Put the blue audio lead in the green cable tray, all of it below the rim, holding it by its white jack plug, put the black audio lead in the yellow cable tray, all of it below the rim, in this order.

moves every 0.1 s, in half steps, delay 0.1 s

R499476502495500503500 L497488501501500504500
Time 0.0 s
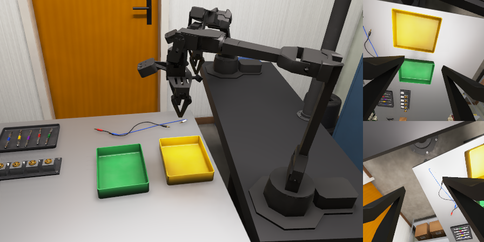C533 R519621528501600502509502400066 L503616443502600499508499400066

R508476509 L501492511501498504500
R520476523 L501500528500494506495
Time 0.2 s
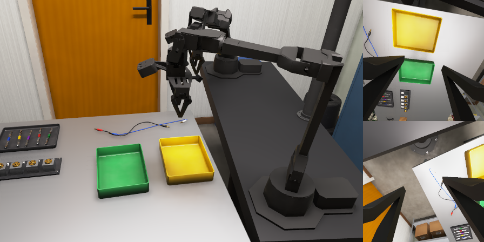C533 R519622528501600503509503400066 L503616443502600499509499400066

R540472547 L503512556500488506500
R559460570 L504530583500484506495
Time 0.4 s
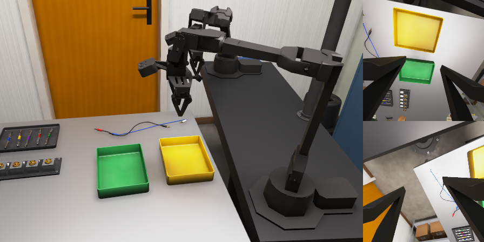C533 R520623530501600504509504400066 L503617446500600499513499401061

R580462591 L506548609499478508500
R595472609 L508560629499474508496
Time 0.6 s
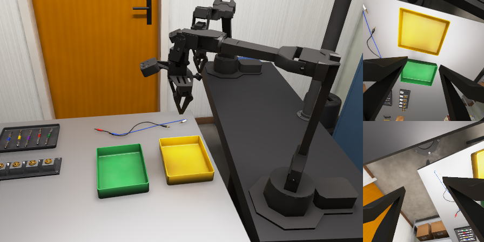C533 R525622537501600503509503400066 L504621454499600499519499402056

R600478619 L510566642497470510500
R601480623 L512570651497470510495
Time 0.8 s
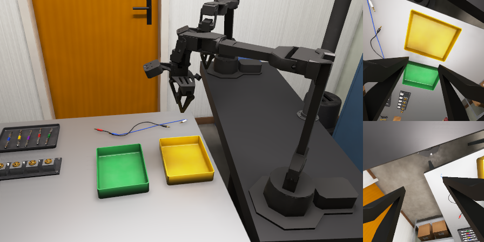C533 R533621545501600503509503400066 L505626464498600497528498404052

R596480618 L508568656496468511500
R587478608 L505562659500468513496
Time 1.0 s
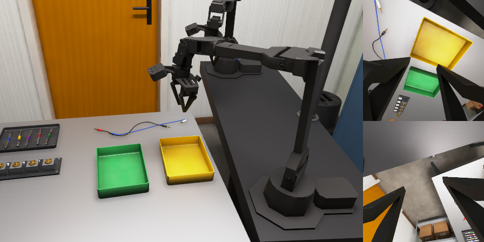C533 R541621555501600502509502400066 L506633476497600495538497407047

R573480591 L501562658500468513500
R556484573 L497562652500470513497
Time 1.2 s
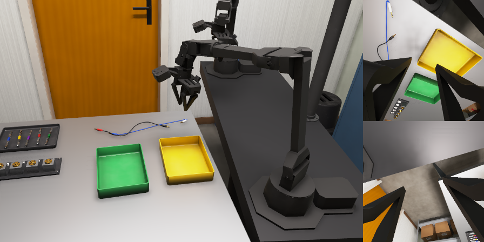C533 R547620563500600502509502400066 L507639488495600493547497412043

R536486550 L496562642500472513500
R520488530 L497562632501476511500
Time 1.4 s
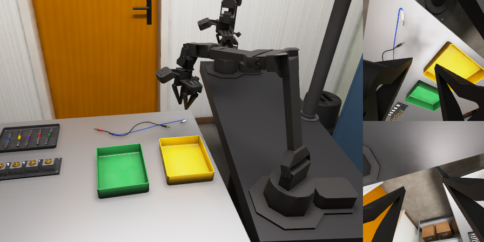C533 R551620567500600502509502400066 L507646499493599491554497416040

L498562617501480509500
L498560602504486508500
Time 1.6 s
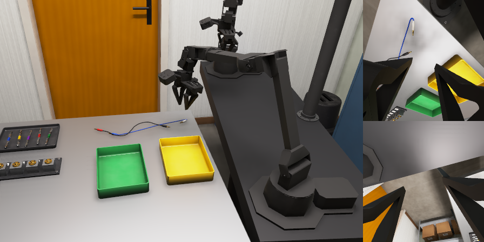C533 R551620569500600502509502400066 L507652508492599490560497420040

L497552581504490508500
L497540562504492506500
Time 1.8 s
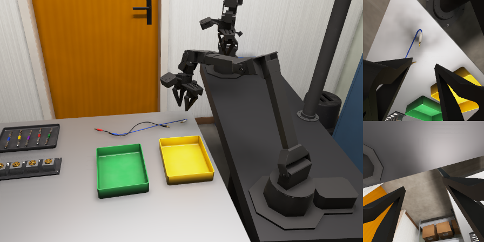C533 R551620569500600502509502400066 L507658515492599490563497422040

L496520545
L494502530
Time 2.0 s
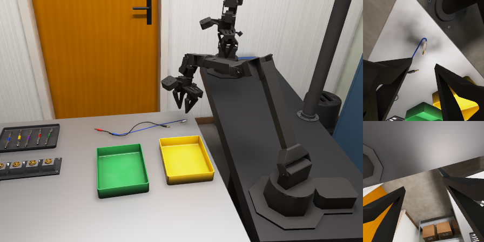C533 R551620569500600502509502400066 L507662518491599489564497423040

hold
hold
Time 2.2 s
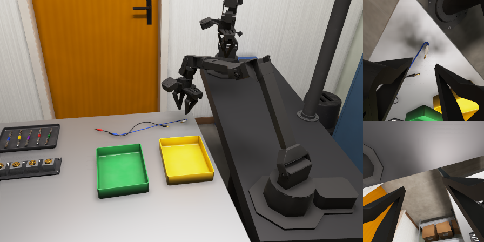C533 R551620569500600502509502400066 L507663519491599489564497423040

L496484511504500506491
L499498508504498506500
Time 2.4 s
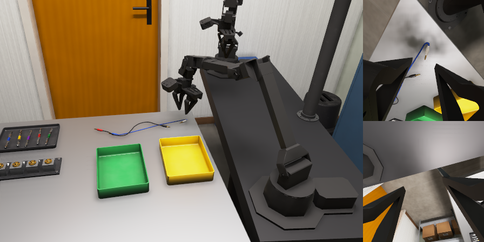C533 R551620569500600502509502400066 L507663519491599489564497424040

L504516506505494504482
L510530501503492503500
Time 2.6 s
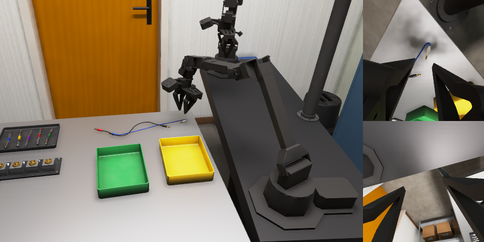C533 R551620569500600502509502400066 L507665519490599490565499424022

L513536500501492503500
L510524501501494503500
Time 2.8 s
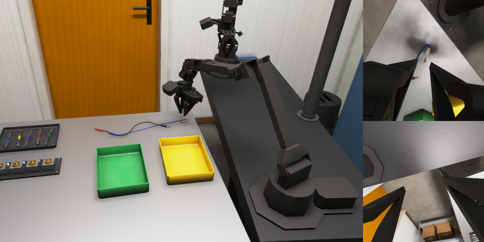C533 R551620569500600502509502400066 L508668518491599490568499426022

hold
hold
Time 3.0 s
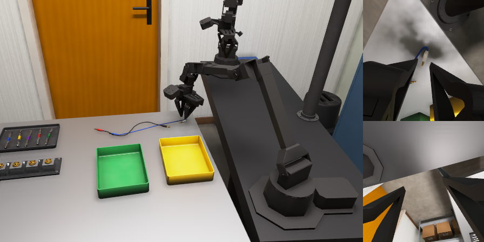C533 R551620569500600502509502400066 L508670518491599489569499427022

hold
L504494506
L508496507
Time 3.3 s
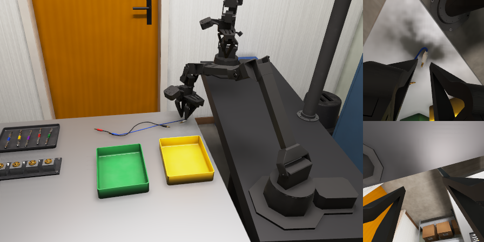C533 R551620569500600502509502400066 L508671518491599489569499427022

L508498507
L506500508
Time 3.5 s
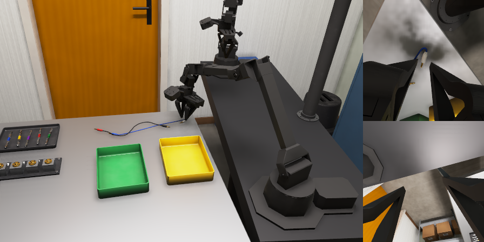C533 R551620569500600502509502400066 L509671518491599489569498427022

L502504507
L500508506
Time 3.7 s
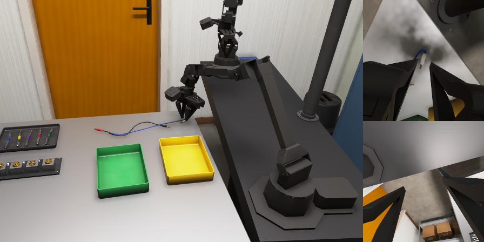C533 R551620569500600502509502400066 L509672518491599489569499427022

L500510506
L503510505
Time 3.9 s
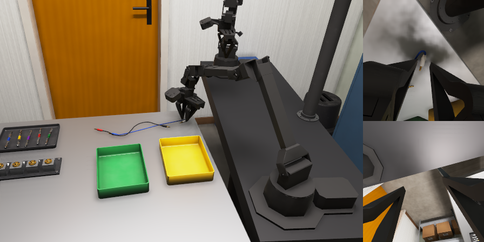C533 R551620569500600502509502400066 L509674518491599489569499427022

L503506505
hold
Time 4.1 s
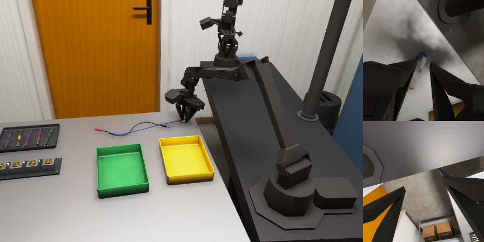C533 R551620569500600502509502400066 L509675518490599490569499427022

L503502503502500501479
hold
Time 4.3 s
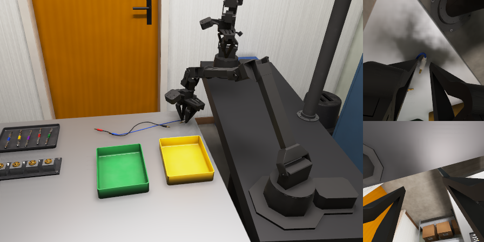C533 R551620569500600502509502400066 L509675518490599490569499427021

L503500505
hold
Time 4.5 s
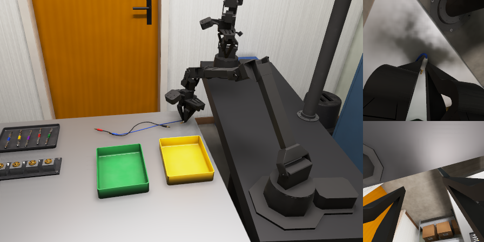C533 R551620569500600502509502400066 L509675518490599489569499427007

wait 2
L477472493
L449440481502502501500
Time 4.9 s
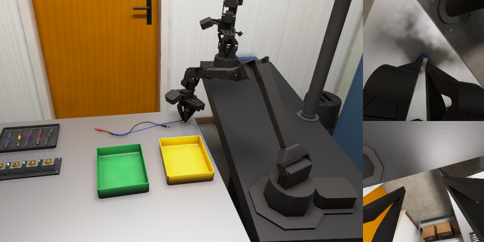C533 R551620569500600502509502400066 L509675518490599489569499427007

L413396463502508501500
L380354455507512504500
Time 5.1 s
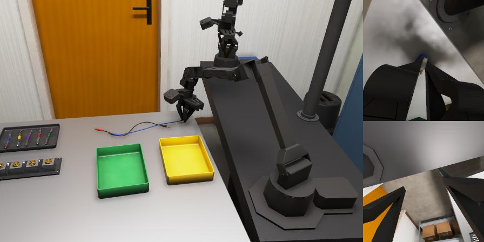C533 R551620569500600502509502400066 L506672516492599488566496425007

L369322451511518510500
L372298454516524516500
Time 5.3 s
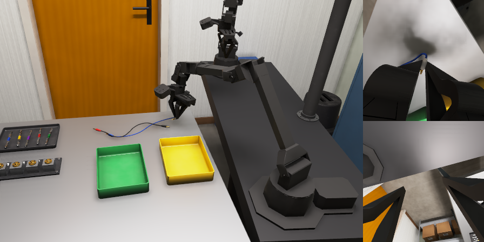C533 R551620569500600502509502400066 L496663512492599488562496422007

L378284454521530526500
L380282450527534534500
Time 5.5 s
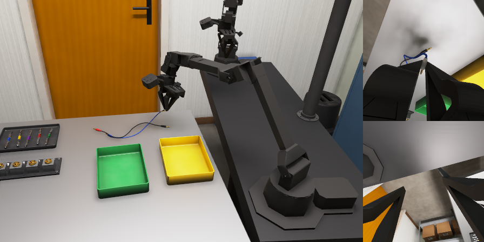C533 R551620569500600502509502400066 L486650508488599492555500417007

L377282445529536545500
L373282438529538554500
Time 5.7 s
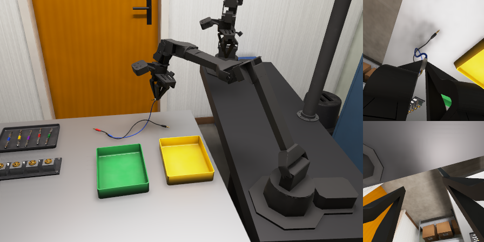C533 R551620569500600502509502400066 L477637504480598500545509411007

L383284434526538561500
L396284432523540566500
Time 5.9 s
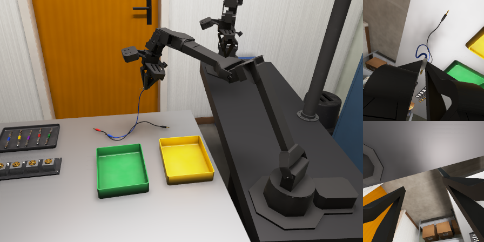C533 R551620569500600502509502400066 L467624499468594508533520408007

L407282430518540569500
L415282426511540571500
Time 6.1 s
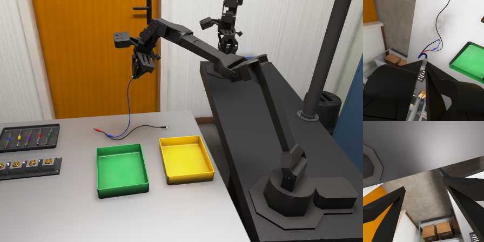C533 R551620569500600502509502400066 L459612495455588517518527405007

L426292423503538568500
L439306421496536564500
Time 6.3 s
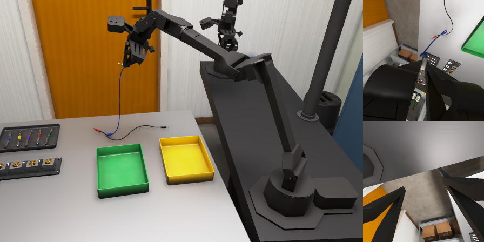C533 R551620569500600502509502400066 L452599489444579523502529404007

L466330424488536555500
L491354425481534544500
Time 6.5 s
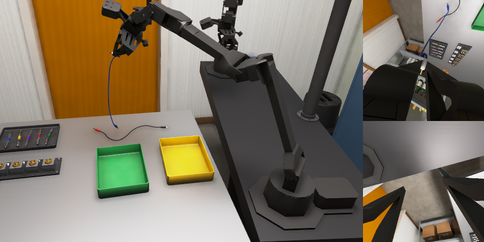C533 R551620569500600502509502400066 L448590484436572526488524404007

L517386423475534532500
L537414419470534520500
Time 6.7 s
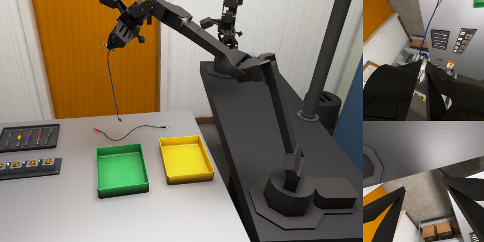C533 R551620569500600502509502400066 L447583478433569527476515404007

L552436412467532510500
L558452405466530501500
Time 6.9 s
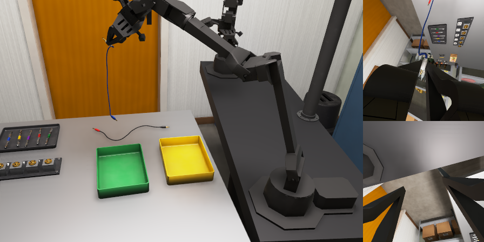C533 R551620569500600502509502400066 L450581473434571527466504406007

L553458404466530500500
L542462402467528498500
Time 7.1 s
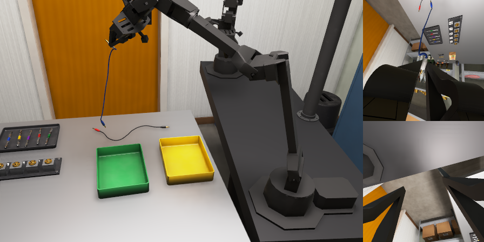C533 R551620569500600502509502400066 L453580466438575525458495409007

L532468407472528495500
L524478413473526493500
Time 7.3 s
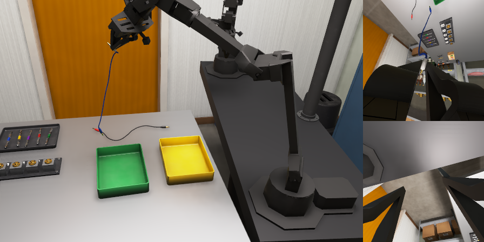C533 R551620569500600502509502400066 L455581459443579522450488414007

L515496423478524491500
L507528435478520482500
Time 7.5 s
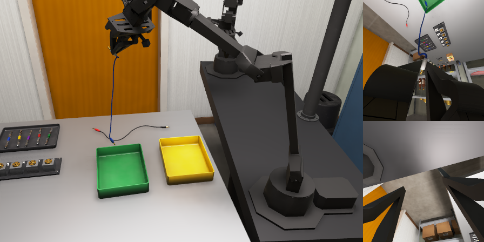C533 R551620569500600502509502400066 L457580452447582520443483419007

L503566444483514475500
L505586451487508470500
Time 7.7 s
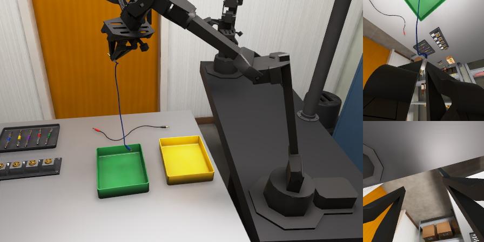C533 R551620569500600502509502400066 L457586448454587518438483423007

L507586465490502472500
L507578479492500472500
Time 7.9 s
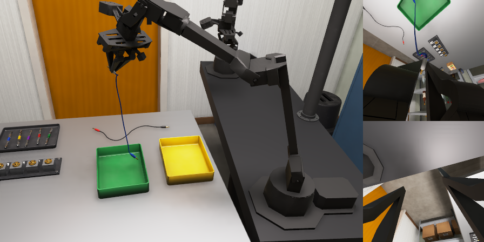C533 R551620569500600502509502400066 L457593444462591515436486424007

L505550491
hold
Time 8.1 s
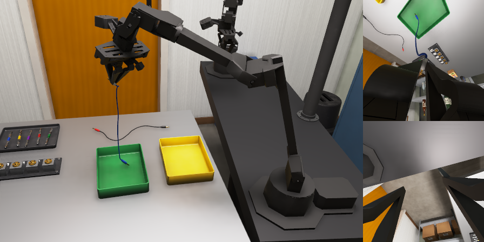C533 R551620569500600502509502400066 L458600444468594514435489424007

hold
hold
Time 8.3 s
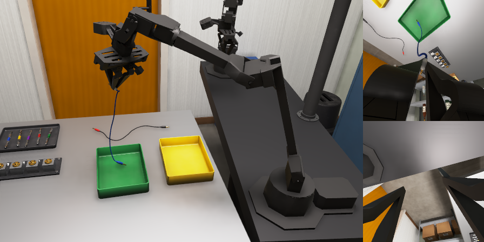C533 R551620569500600502509502400066 L458601443470594513435490424007

hold
L511500485500502500500
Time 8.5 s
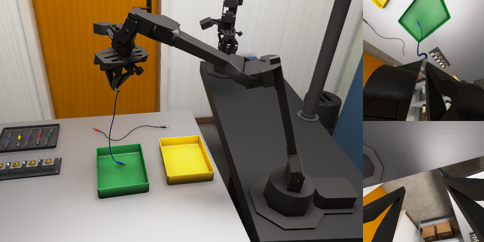C533 R551620569500600502509502400066 L458601443470594513435490424007

L522512471499504497500
L538522449497508495500
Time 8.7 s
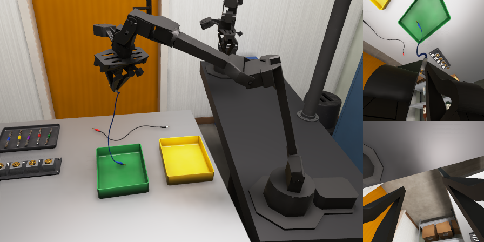C533 R551620569500600502509502400066 L459605443473595513434492426007

L553522429497510495500
L566532414498512493500
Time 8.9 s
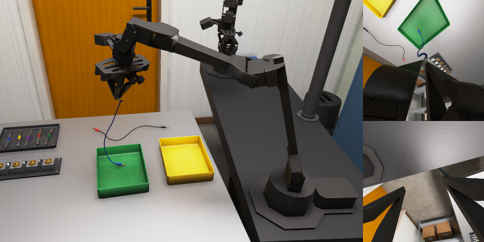C533 R551620569500600502509502400066 L462609438477596513431493428007

L572544408497512491500
L572554410497514489500
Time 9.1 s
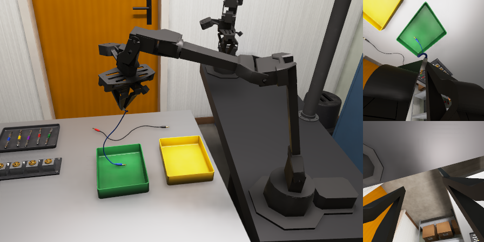C533 R551620569500600502509502400066 L467614431482598512428495431007

L567564417495516488500
L550580436497524491500
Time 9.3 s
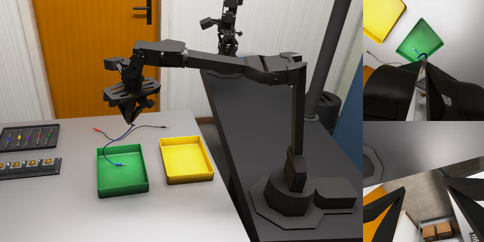C533 R551620569500600502509502400066 L473621424487598512425498434007

L529596461496534492500
L499604497499544497500
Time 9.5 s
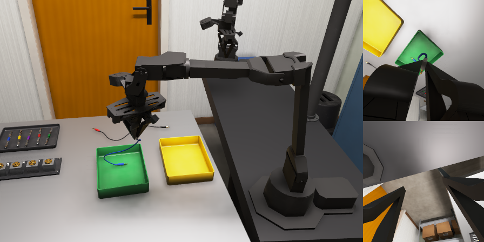C533 R551620569500600502509502400066 L476629420492599511419500441007

L474612529500550500500
L454620550500552500500
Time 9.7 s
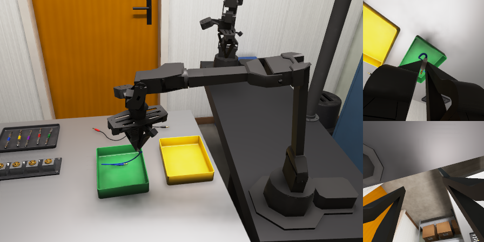C533 R551620569500600502509502400066 L475638420494599512412501452007

L446618562501554503500
L447608559501548503500
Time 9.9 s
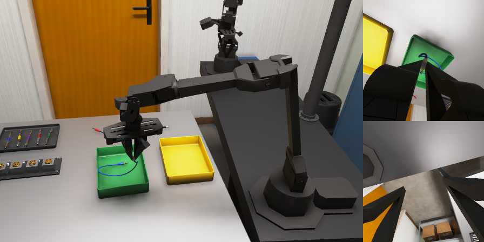C533 R551620569500600502509502400066 L472649424498599513406502466007

L447594546503540505500
L457580528502528507500
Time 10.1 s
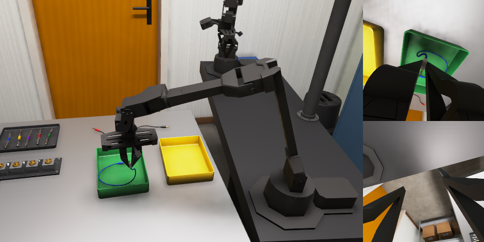C533 R551620569500600502509502400066 L468658428500599513402503478007

L465568516500520506500
L470554509500512506500
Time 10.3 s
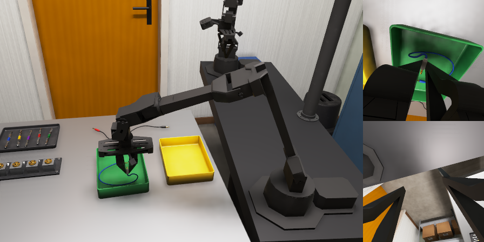C533 R551620569500600502509502400066 L466666429501599513401503484007

L473542506500508506500
L477522505
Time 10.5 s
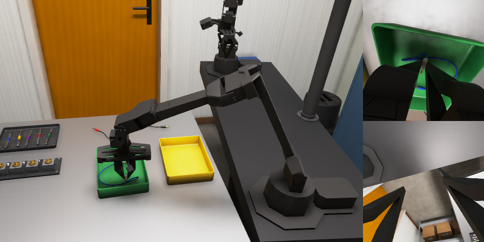C533 R551620569500600502509502400066 L465671430501599513401503486007

L481504506502504507500
hold
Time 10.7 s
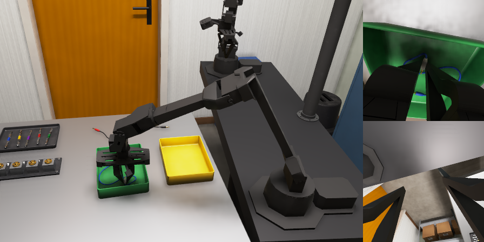C533 R551620569500600502509502400066 L465673430501599513401503487007

hold
hold
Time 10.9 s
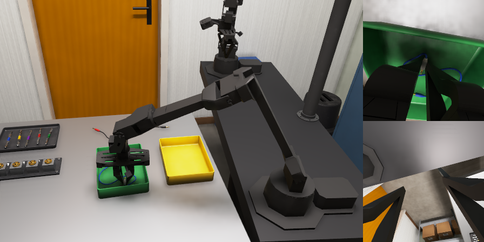C533 R551620569500600502509502400066 L465673430501599513401503487007

hold
hold
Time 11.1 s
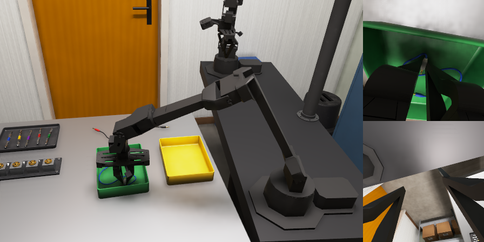C533 R551620569500600502509502400066 L465673430501599514401503487007

L491478501500500506500
hold
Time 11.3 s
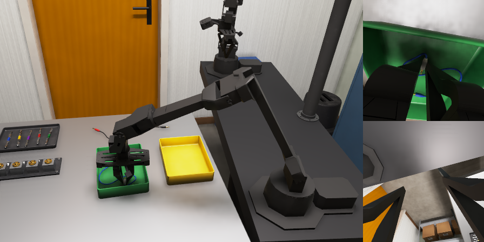C533 R551620569500600502509502400066 L465674430501599514401503487007

hold
hold
L491478501
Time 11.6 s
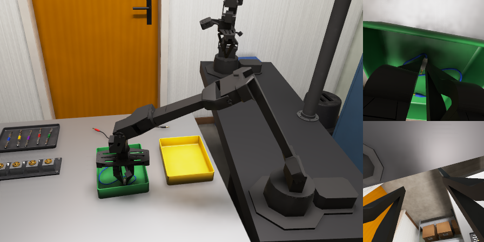C533 R551620569500600502509502400066 L465674430501599513401502488007

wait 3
L491478501500500506510
hold
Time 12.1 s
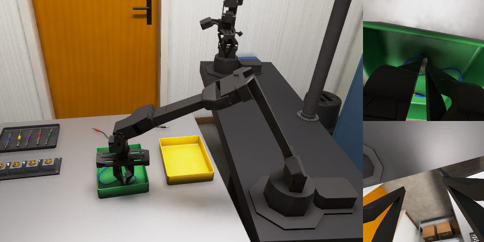C533 R551620569500600502509502400066 L465674430501599513401502488016

hold
hold
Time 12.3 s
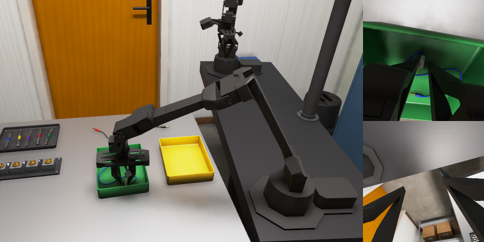C533 R551620569500600502509502400066 L465674430501599513401502488017

L491476503
L490464505
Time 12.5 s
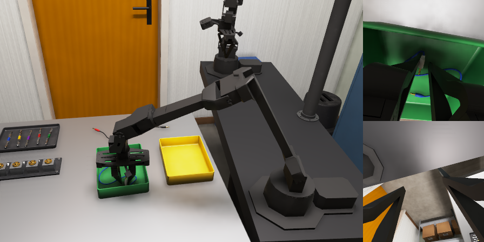C533 R551620569500600502509502400066 L465674430501599513401502488017

L487444506
L484408510
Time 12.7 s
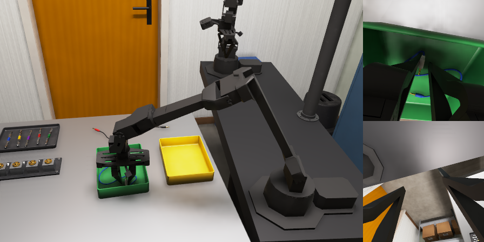C533 R551620569500600502509502400066 L465673430502599513401504487017

L480368515501500509500
L485332527501492511500
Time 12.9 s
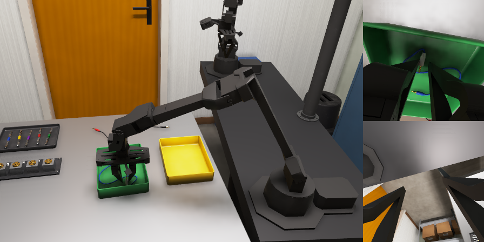C533 R551620569500600502509502400066 L465668430503599513401505487017

L494320544501482511506
L509346576501462511500
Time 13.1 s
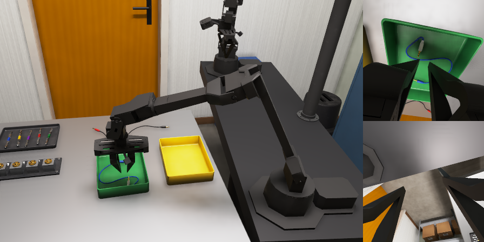C533 R552620569500600502509502400066 L465657432502599513402505482023

L522386608501444511503
L531430632501430511500
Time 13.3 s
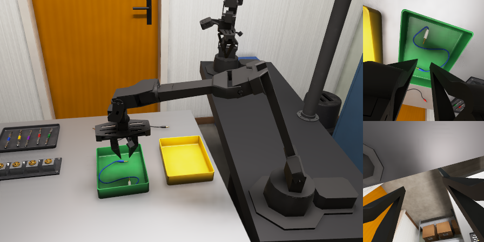C533 R552620569500600502509502400066 L466649438500599513406504467026

L537460645499426510504
L541476644499426508500
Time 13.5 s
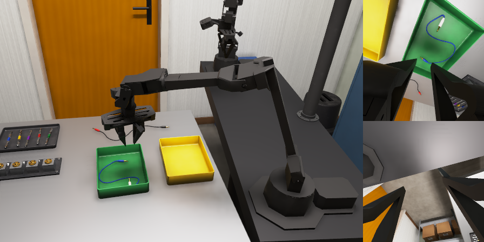C533 R552620569500600502509502400066 L469647449496599511415503447030

L542480642499424508504
L539480643501424509500
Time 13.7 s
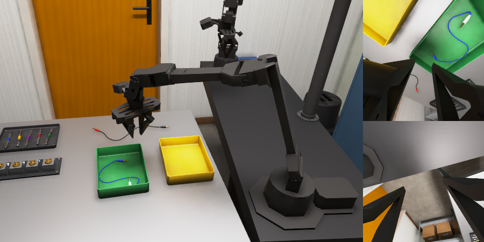C533 R552620569500600502509502400066 L472648460494599509429502429034

L538482649501424511504
L536488648501426509500
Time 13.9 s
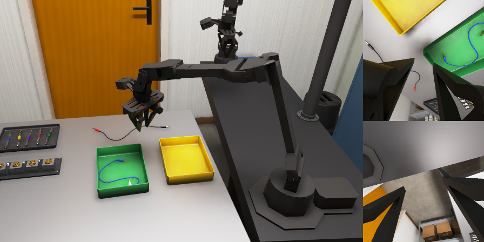C533 R552620569500600502509502400066 L476648471491599506448501415038

L531496649499428508500
L530508640500432506500
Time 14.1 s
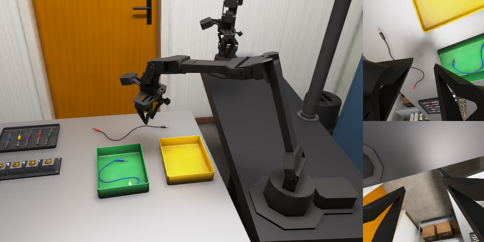C533 R552620569500600502509502400066 L479649483489599504468500405038

L528520633500438506500
L525536616503450505500
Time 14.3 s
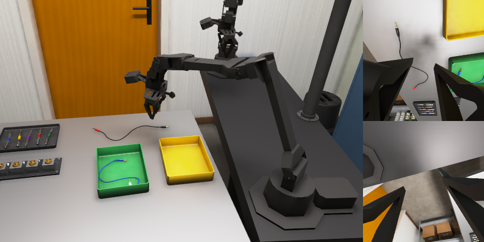C533 R552620569500600502509502400066 L482652493488599500487499401038

L521546597503462505503
L511544575503474505500
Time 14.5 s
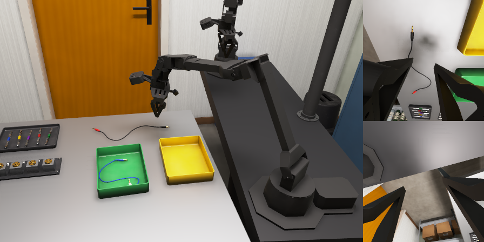C533 R552620569500600502509502400066 L485657501488599499499498400040

L500532557503484505500
L496514539504492506500
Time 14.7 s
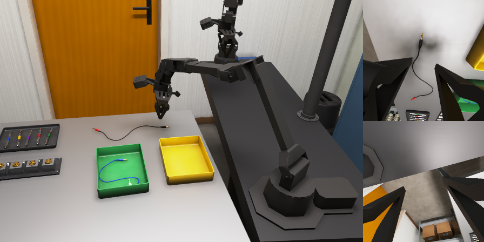C533 R552620569500600502509502400066 L486662506488599497505498400041

L493496523504496506500
hold
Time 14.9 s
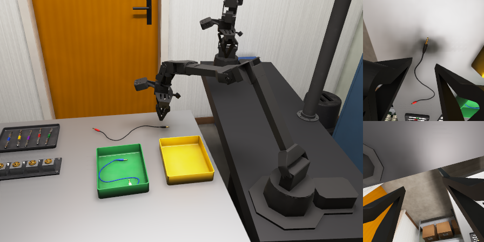C533 R552620569500600502509502400066 L486664507488599497506498400041

L492480512
hold
hold
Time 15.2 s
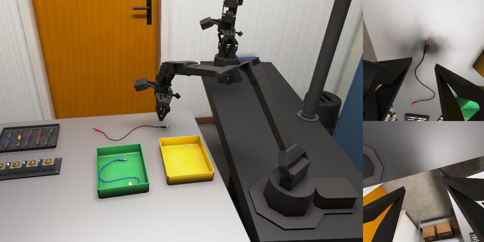C533 R552620569500600502509502400066 L486664507488599497507498400041

L501496511504500506495
L509512511504500506491
L518526510
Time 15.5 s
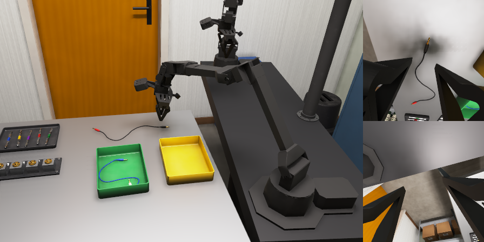C533 R552620569500600502509502400066 L486664507487599498507499400032

L522528509
L516520507
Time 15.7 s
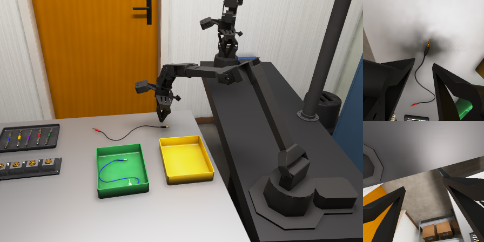C533 R552620569500600502509502400066 L487668507487599498507499400032

L508512507
L500508506
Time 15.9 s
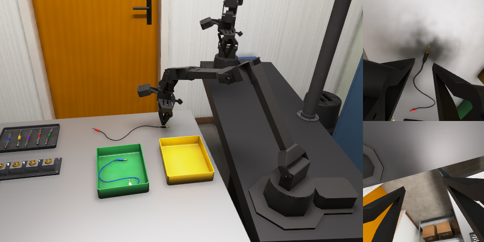C533 R552620569500600502509502400066 L489671508487599498507499400032

L498506506
L499508504
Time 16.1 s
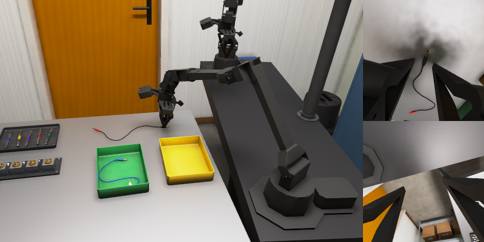C533 R552620569500600502509502400066 L489672508487599498507499400032

L499506504
L499502504
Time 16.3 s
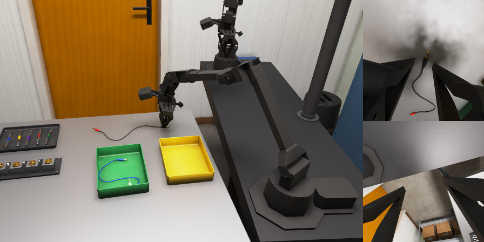C533 R552620569500600502509502400066 L489674508487599498507499400032

hold
hold
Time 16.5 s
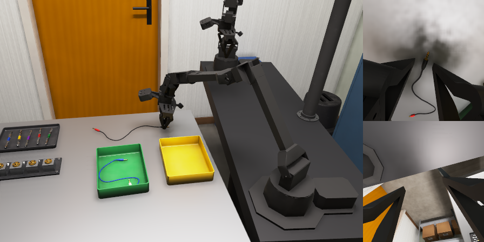C533 R552620569500600502509502400066 L489675508487599498507499400032

L498490506502500501468
hold
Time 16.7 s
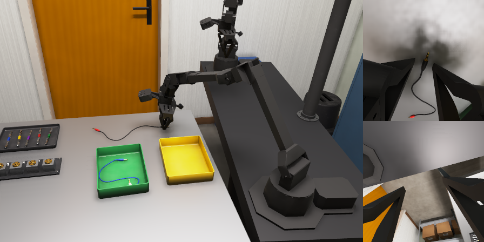C533 R552620569500600502509502400066 L489675508487599498507499400032

hold
hold
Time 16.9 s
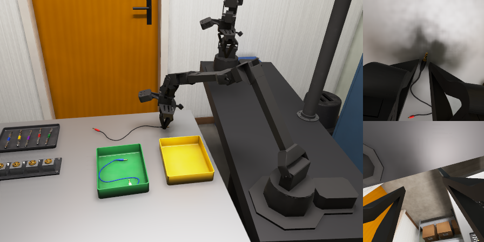C533 R552620569500600502509502400066 L489675507488599497507498400007

hold
hold
L488460511506502506500
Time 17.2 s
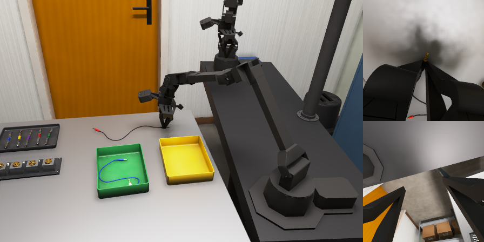C533 R552620569500600502509502400066 L489675507488599497507498400007

L479430508510500509500
L463382509514494515500
L444334509522488522500
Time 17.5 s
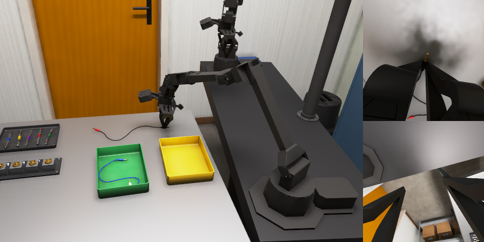C533 R552620569500600502509502400066 L489673507488599497507498400007

L420298507532480531500
L406288503538474540500
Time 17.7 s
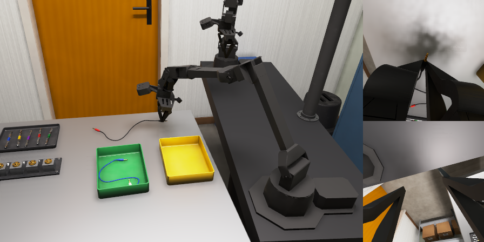C533 R552620569500600502509502400066 L484662508482598502511504401007

L395286499543470543500
L389286499546468547500
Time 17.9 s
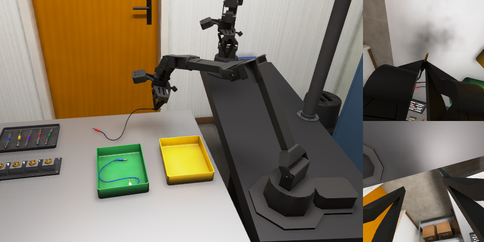C533 R552620569500600502509502400066 L477649508473596509518514403007

L386286501548468547500
L385286496549466550500
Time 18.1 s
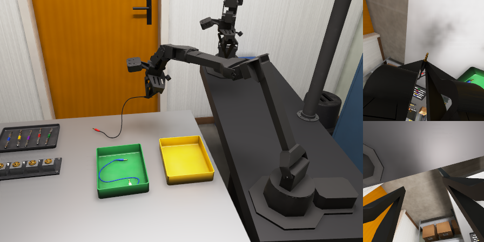C533 R552620569500600502509502400066 L469637508462591516524527407007

L389288491549466550500
L394290484552466548500
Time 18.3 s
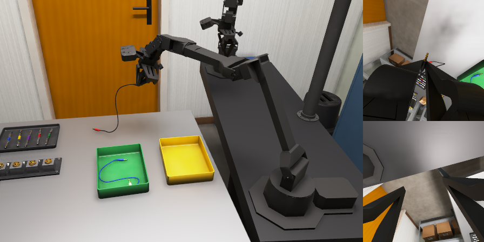C533 R552620569500600502509502400066 L460624508451584522529540413007

L406290478552466546500
L421296470552466540500
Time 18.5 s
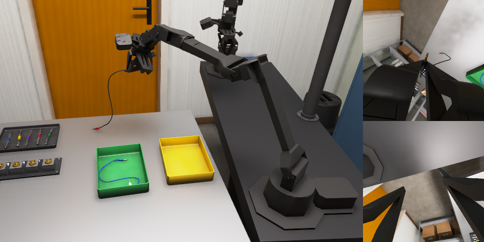C533 R552620569500600502509502400066 L452611507440575528532554422007

L447308464548466533500
L475328460547468524500
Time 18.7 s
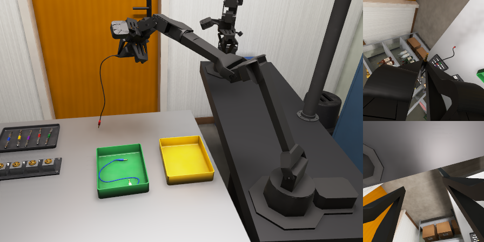C533 R552620569500600502509502400066 L447597505431566531534567434007

L510356455541470511500
L541382450533472496500
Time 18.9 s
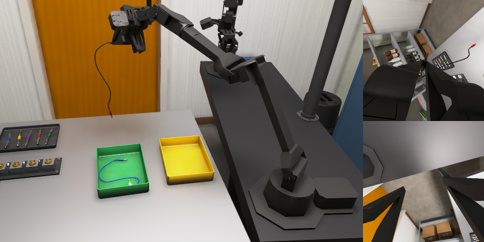C533 R552620569500600502509502400066 L445590503427561531538574444007

L579394438525472483500
L608408426518472470500
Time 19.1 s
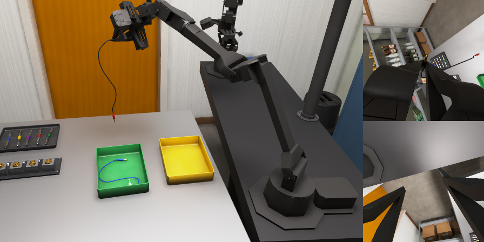C533 R552620569500600502509502400066 L449585499428563529546575452007

L635432416509470459500
L653452411503470451500
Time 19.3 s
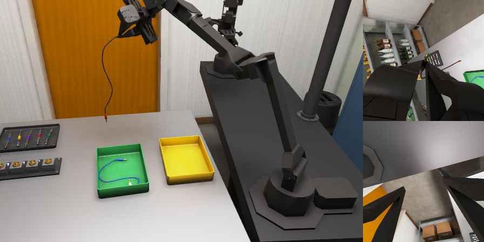C533 R552620569500600502509502400066 L458582493434571525559570459007

L665464407498470447500
L670470404496470448500
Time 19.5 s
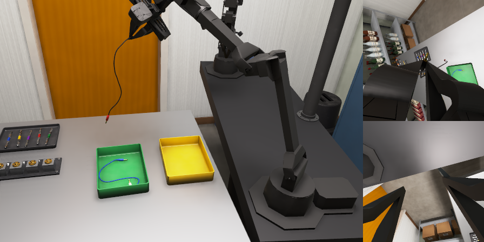C533 R552620569500600502509502400066 L469581486444581519573559464007

L664472402493468451500
L652474402490468455500
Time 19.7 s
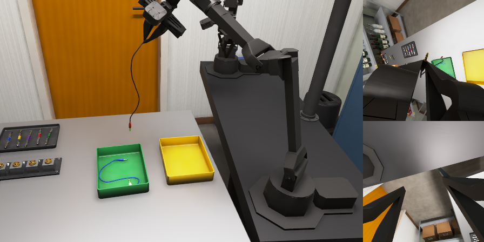C533 R552620569500600502509502400066 L482581478456589512584546470007

L637476410490470459500
L624480416490470465500
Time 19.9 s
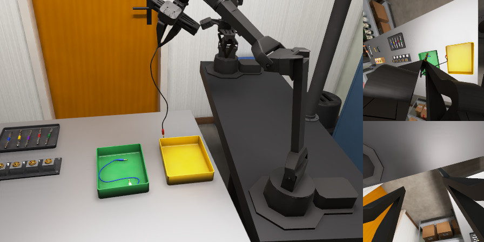C533 R552620569500600502509502400066 L492581471467594505591533476007

L613484425493472470500
L605494431494472475500
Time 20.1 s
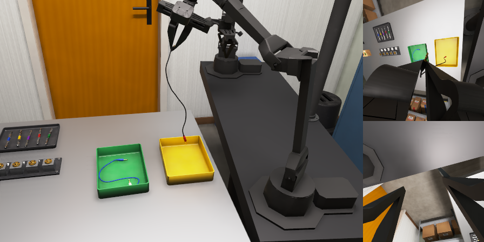C533 R552620569500600502509502400066 L501581466476597499596523483007

L597518441493474477500
L588544449490478478500
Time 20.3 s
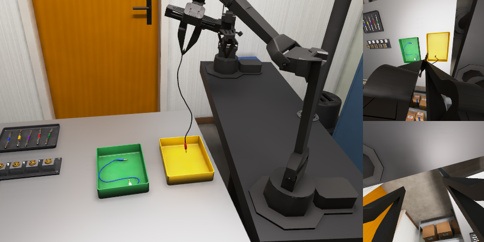C533 R552620569500600502509502400066 L508582461484599495598515490007

L575572457490486480500
L561588467489492482500
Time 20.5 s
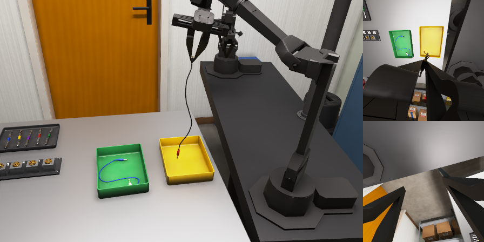C533 R552620569500600502509502400066 L514588457491599491600508495007

L541586478492498487500
L525572487495500490500
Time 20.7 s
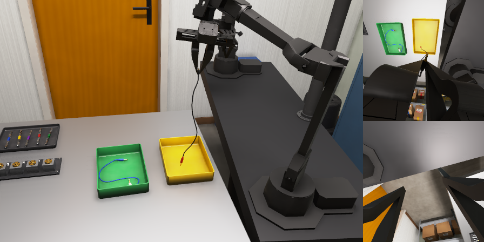C533 R552620569500600502509502400066 L518596455497599487600502496007

L515544494497500495500
hold
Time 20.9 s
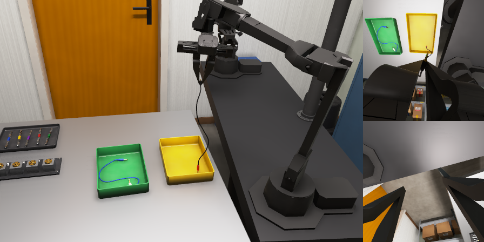C533 R552620569500600502509502400066 L519602455500599485600499496007

hold
hold
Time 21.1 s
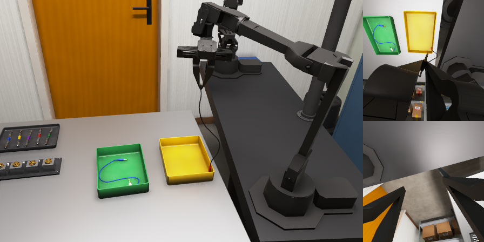C533 R552620569500600502509502400066 L519603454501599485600498496007

hold
hold
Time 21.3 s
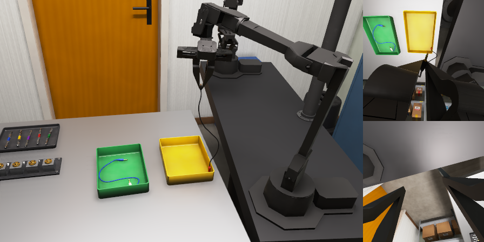C533 R552620569500600502509502400066 L519603454501599485600498496007

L499496516503504505500
L493508535503510505500
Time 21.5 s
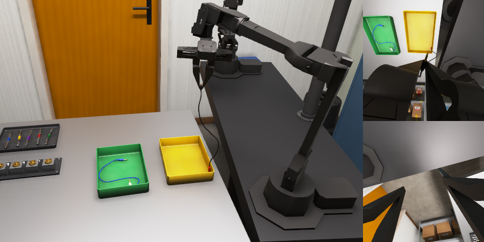C533 R552620569500600502509502400066 L519603455501599485600499496007

L483526564503518503500
L475542589501524503500
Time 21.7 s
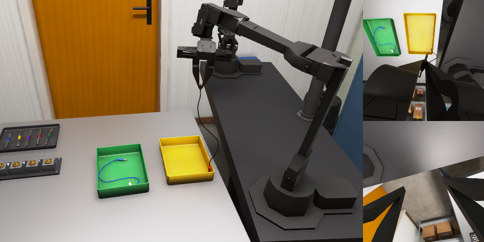C533 R552620569500600502509502400066 L518606458500599485600499492007

L469552608503530503500
L468556618503534503500
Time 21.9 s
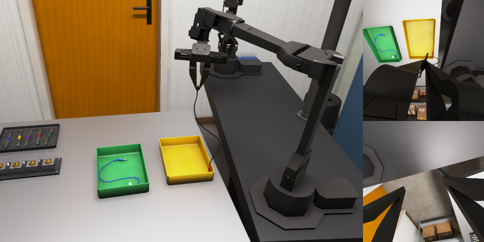C533 R552620569500600502509502400066 L516610466499599485599498485007

L468564618503540503500
L471570608503546503500
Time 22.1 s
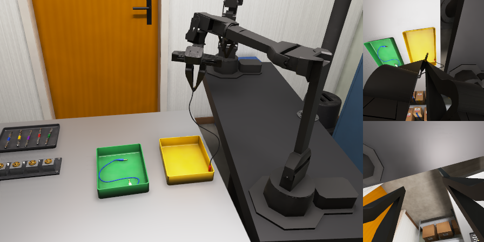C533 R552620569500600502509502400066 L514616475498599485597498475007

L479578577505556504500
L488582544505562504500
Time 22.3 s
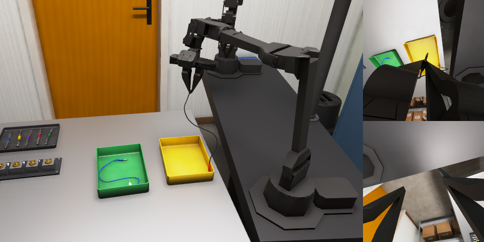C533 R552620569500600502509502400066 L512623482496599486592498461007

L499586504503564503500
L506586475501566503500
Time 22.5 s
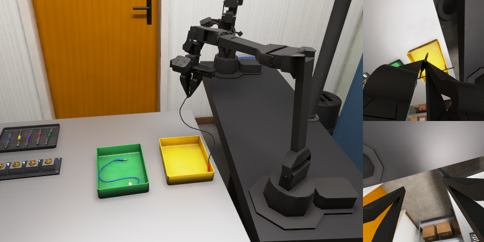C533 R552620569500600502509502400066 L511631484494599487584498445007

L514582458503568503500
L515574448505566504500
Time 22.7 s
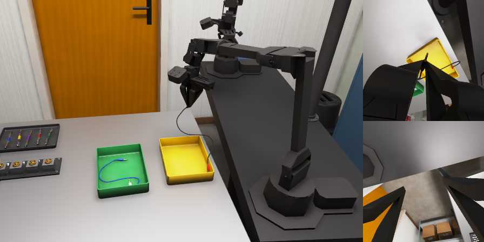C533 R552620569500600502509502400066 L513640481493599488571496429007

L510574444507564504500
L507576446504564506500
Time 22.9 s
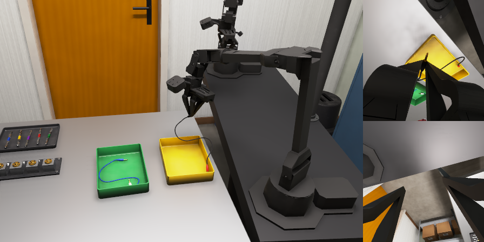C533 R552620569500600502509502400066 L514647477491599490556497417007

L509578453504562506500
L511578461504556506500
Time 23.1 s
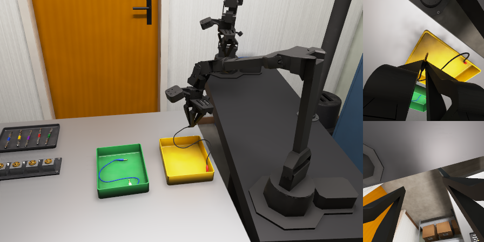C533 R552620569500600502509502400066 L515655473489599492540497408007

L509574473505544504500
L505566485505532504500
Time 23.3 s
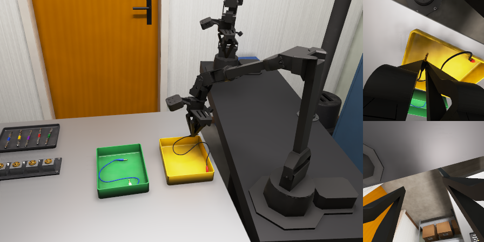C533 R552620569500600502509502400066 L516662470488599494526498404007

L501560492505522504500
L502554494503516503500
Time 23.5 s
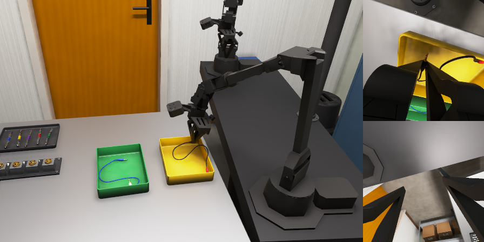C533 R552620569500600502509502400066 L517667469487599496519499402007

L499536497
L497518497
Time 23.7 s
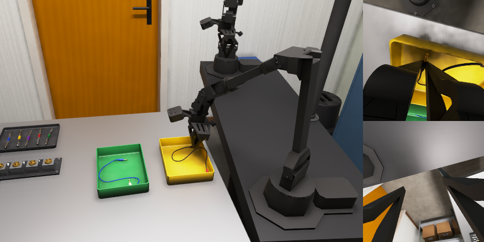C533 R552620569500600502509502400066 L517671469487599497516500401007

hold
hold
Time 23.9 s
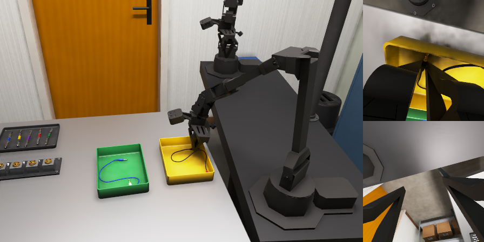C533 R552620569500600502509502400066 L517672469487599498515500401007

hold
L494506498
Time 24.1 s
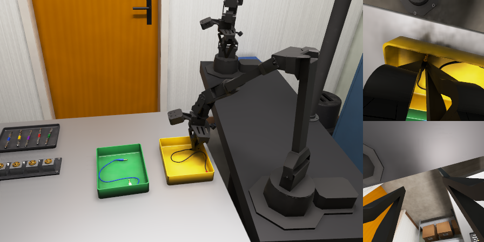C533 R552620569500600502509502400066 L517672469487599498515500401007

L494512498500500500511
L494512498
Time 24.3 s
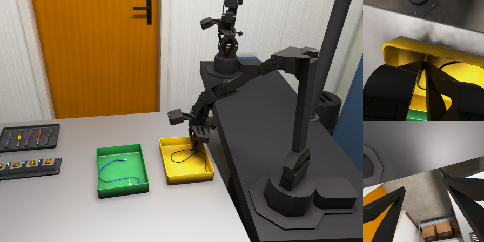C533 R552620569500600502509502400066 L517673469487599498515500401018

hold
hold
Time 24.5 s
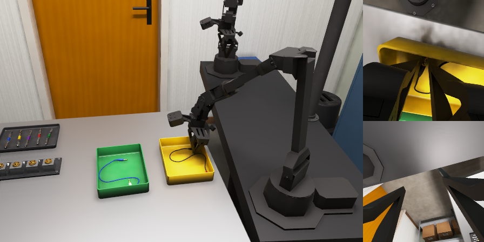C533 R552620569500600502509502400066 L517674469487599497515499401018

hold
L494494500
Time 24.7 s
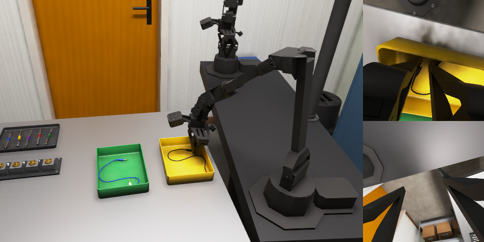C533 R552620569500600502509502400066 L517674469487599497515499401018

L494486500
L494460500
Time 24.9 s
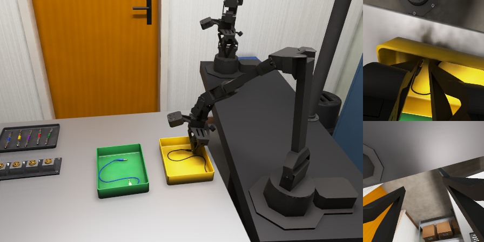C533 R552620569500600502509502400066 L517674469487599497515499401018

L494430500501500503503
L496390501
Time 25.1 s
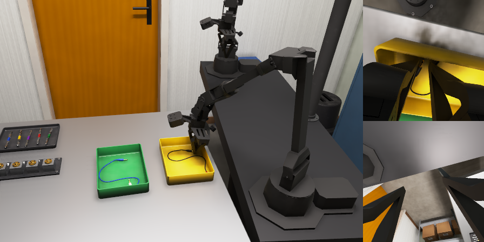C533 R552620569500600502509502400066 L518672468489599495515497401019

L501364498506500506510
L520354485
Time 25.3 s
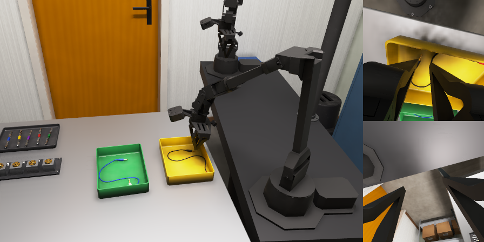C533 R552620569500600502509502400066 L519664467489599495515497401029

L535354471506500506508
L546364462504500506500
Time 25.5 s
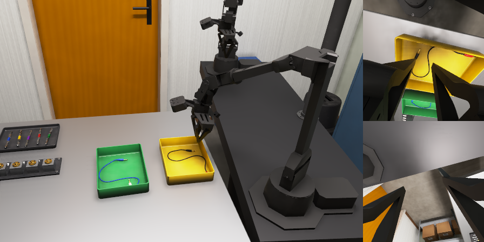C533 R552620569500600502509502400066 L521653465488599496515498401037

L550376462504500506503
L547402467
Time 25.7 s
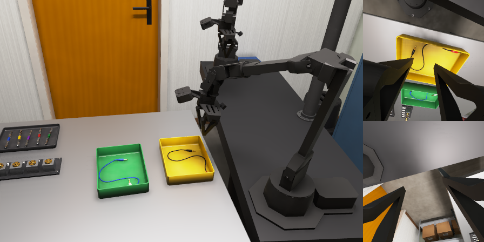C533 R552620569500600502509502400066 L525644461488599496516498401040

L537424476503502503500
L523450487
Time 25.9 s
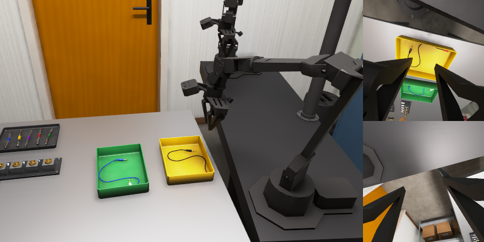C533 R552620569500600502509502400066 L529638459487599496516498401040

hold
hold
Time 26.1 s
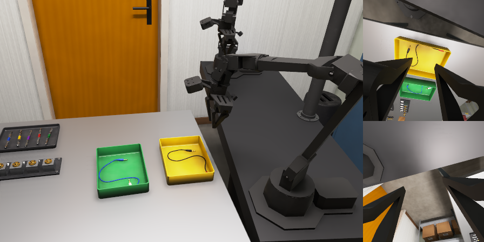C533 R552620569500600502509502400066 L530636458488599496516498401040

hold
L498484506
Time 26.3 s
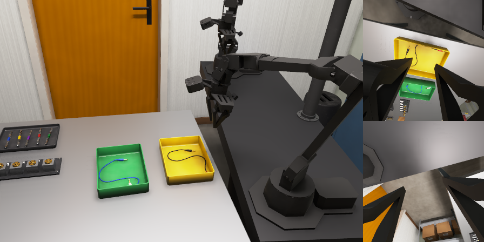C533 R552620569500600502509502400066 L530636457488599496516498401040

hold
hold
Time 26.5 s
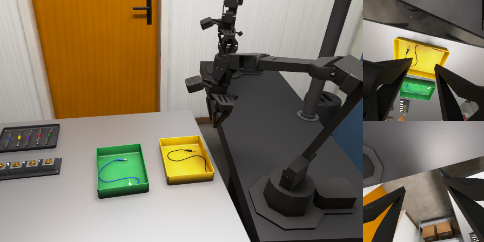C533 R552620569500600502509502400066 L530636457488599496516498401040

hold
hold
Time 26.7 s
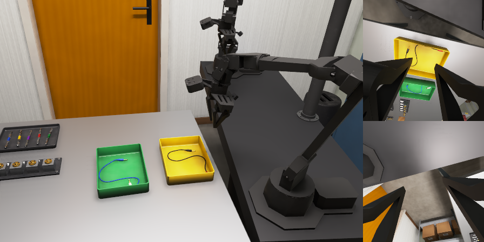C533 R552620569500600502509502400066 L530636457488599496516498401040

hold
hold
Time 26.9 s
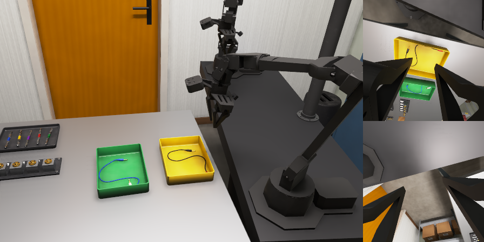C533 R552620569500600502509502400066 L530636457488599496516498401040

hold
hold
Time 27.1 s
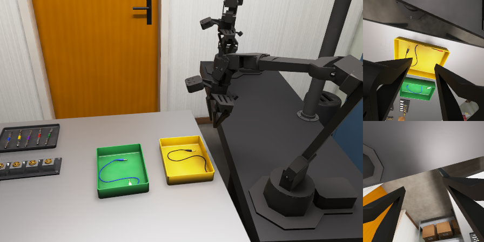C533 R552620569500600502509502400066 L530636457488599496516498401040

done
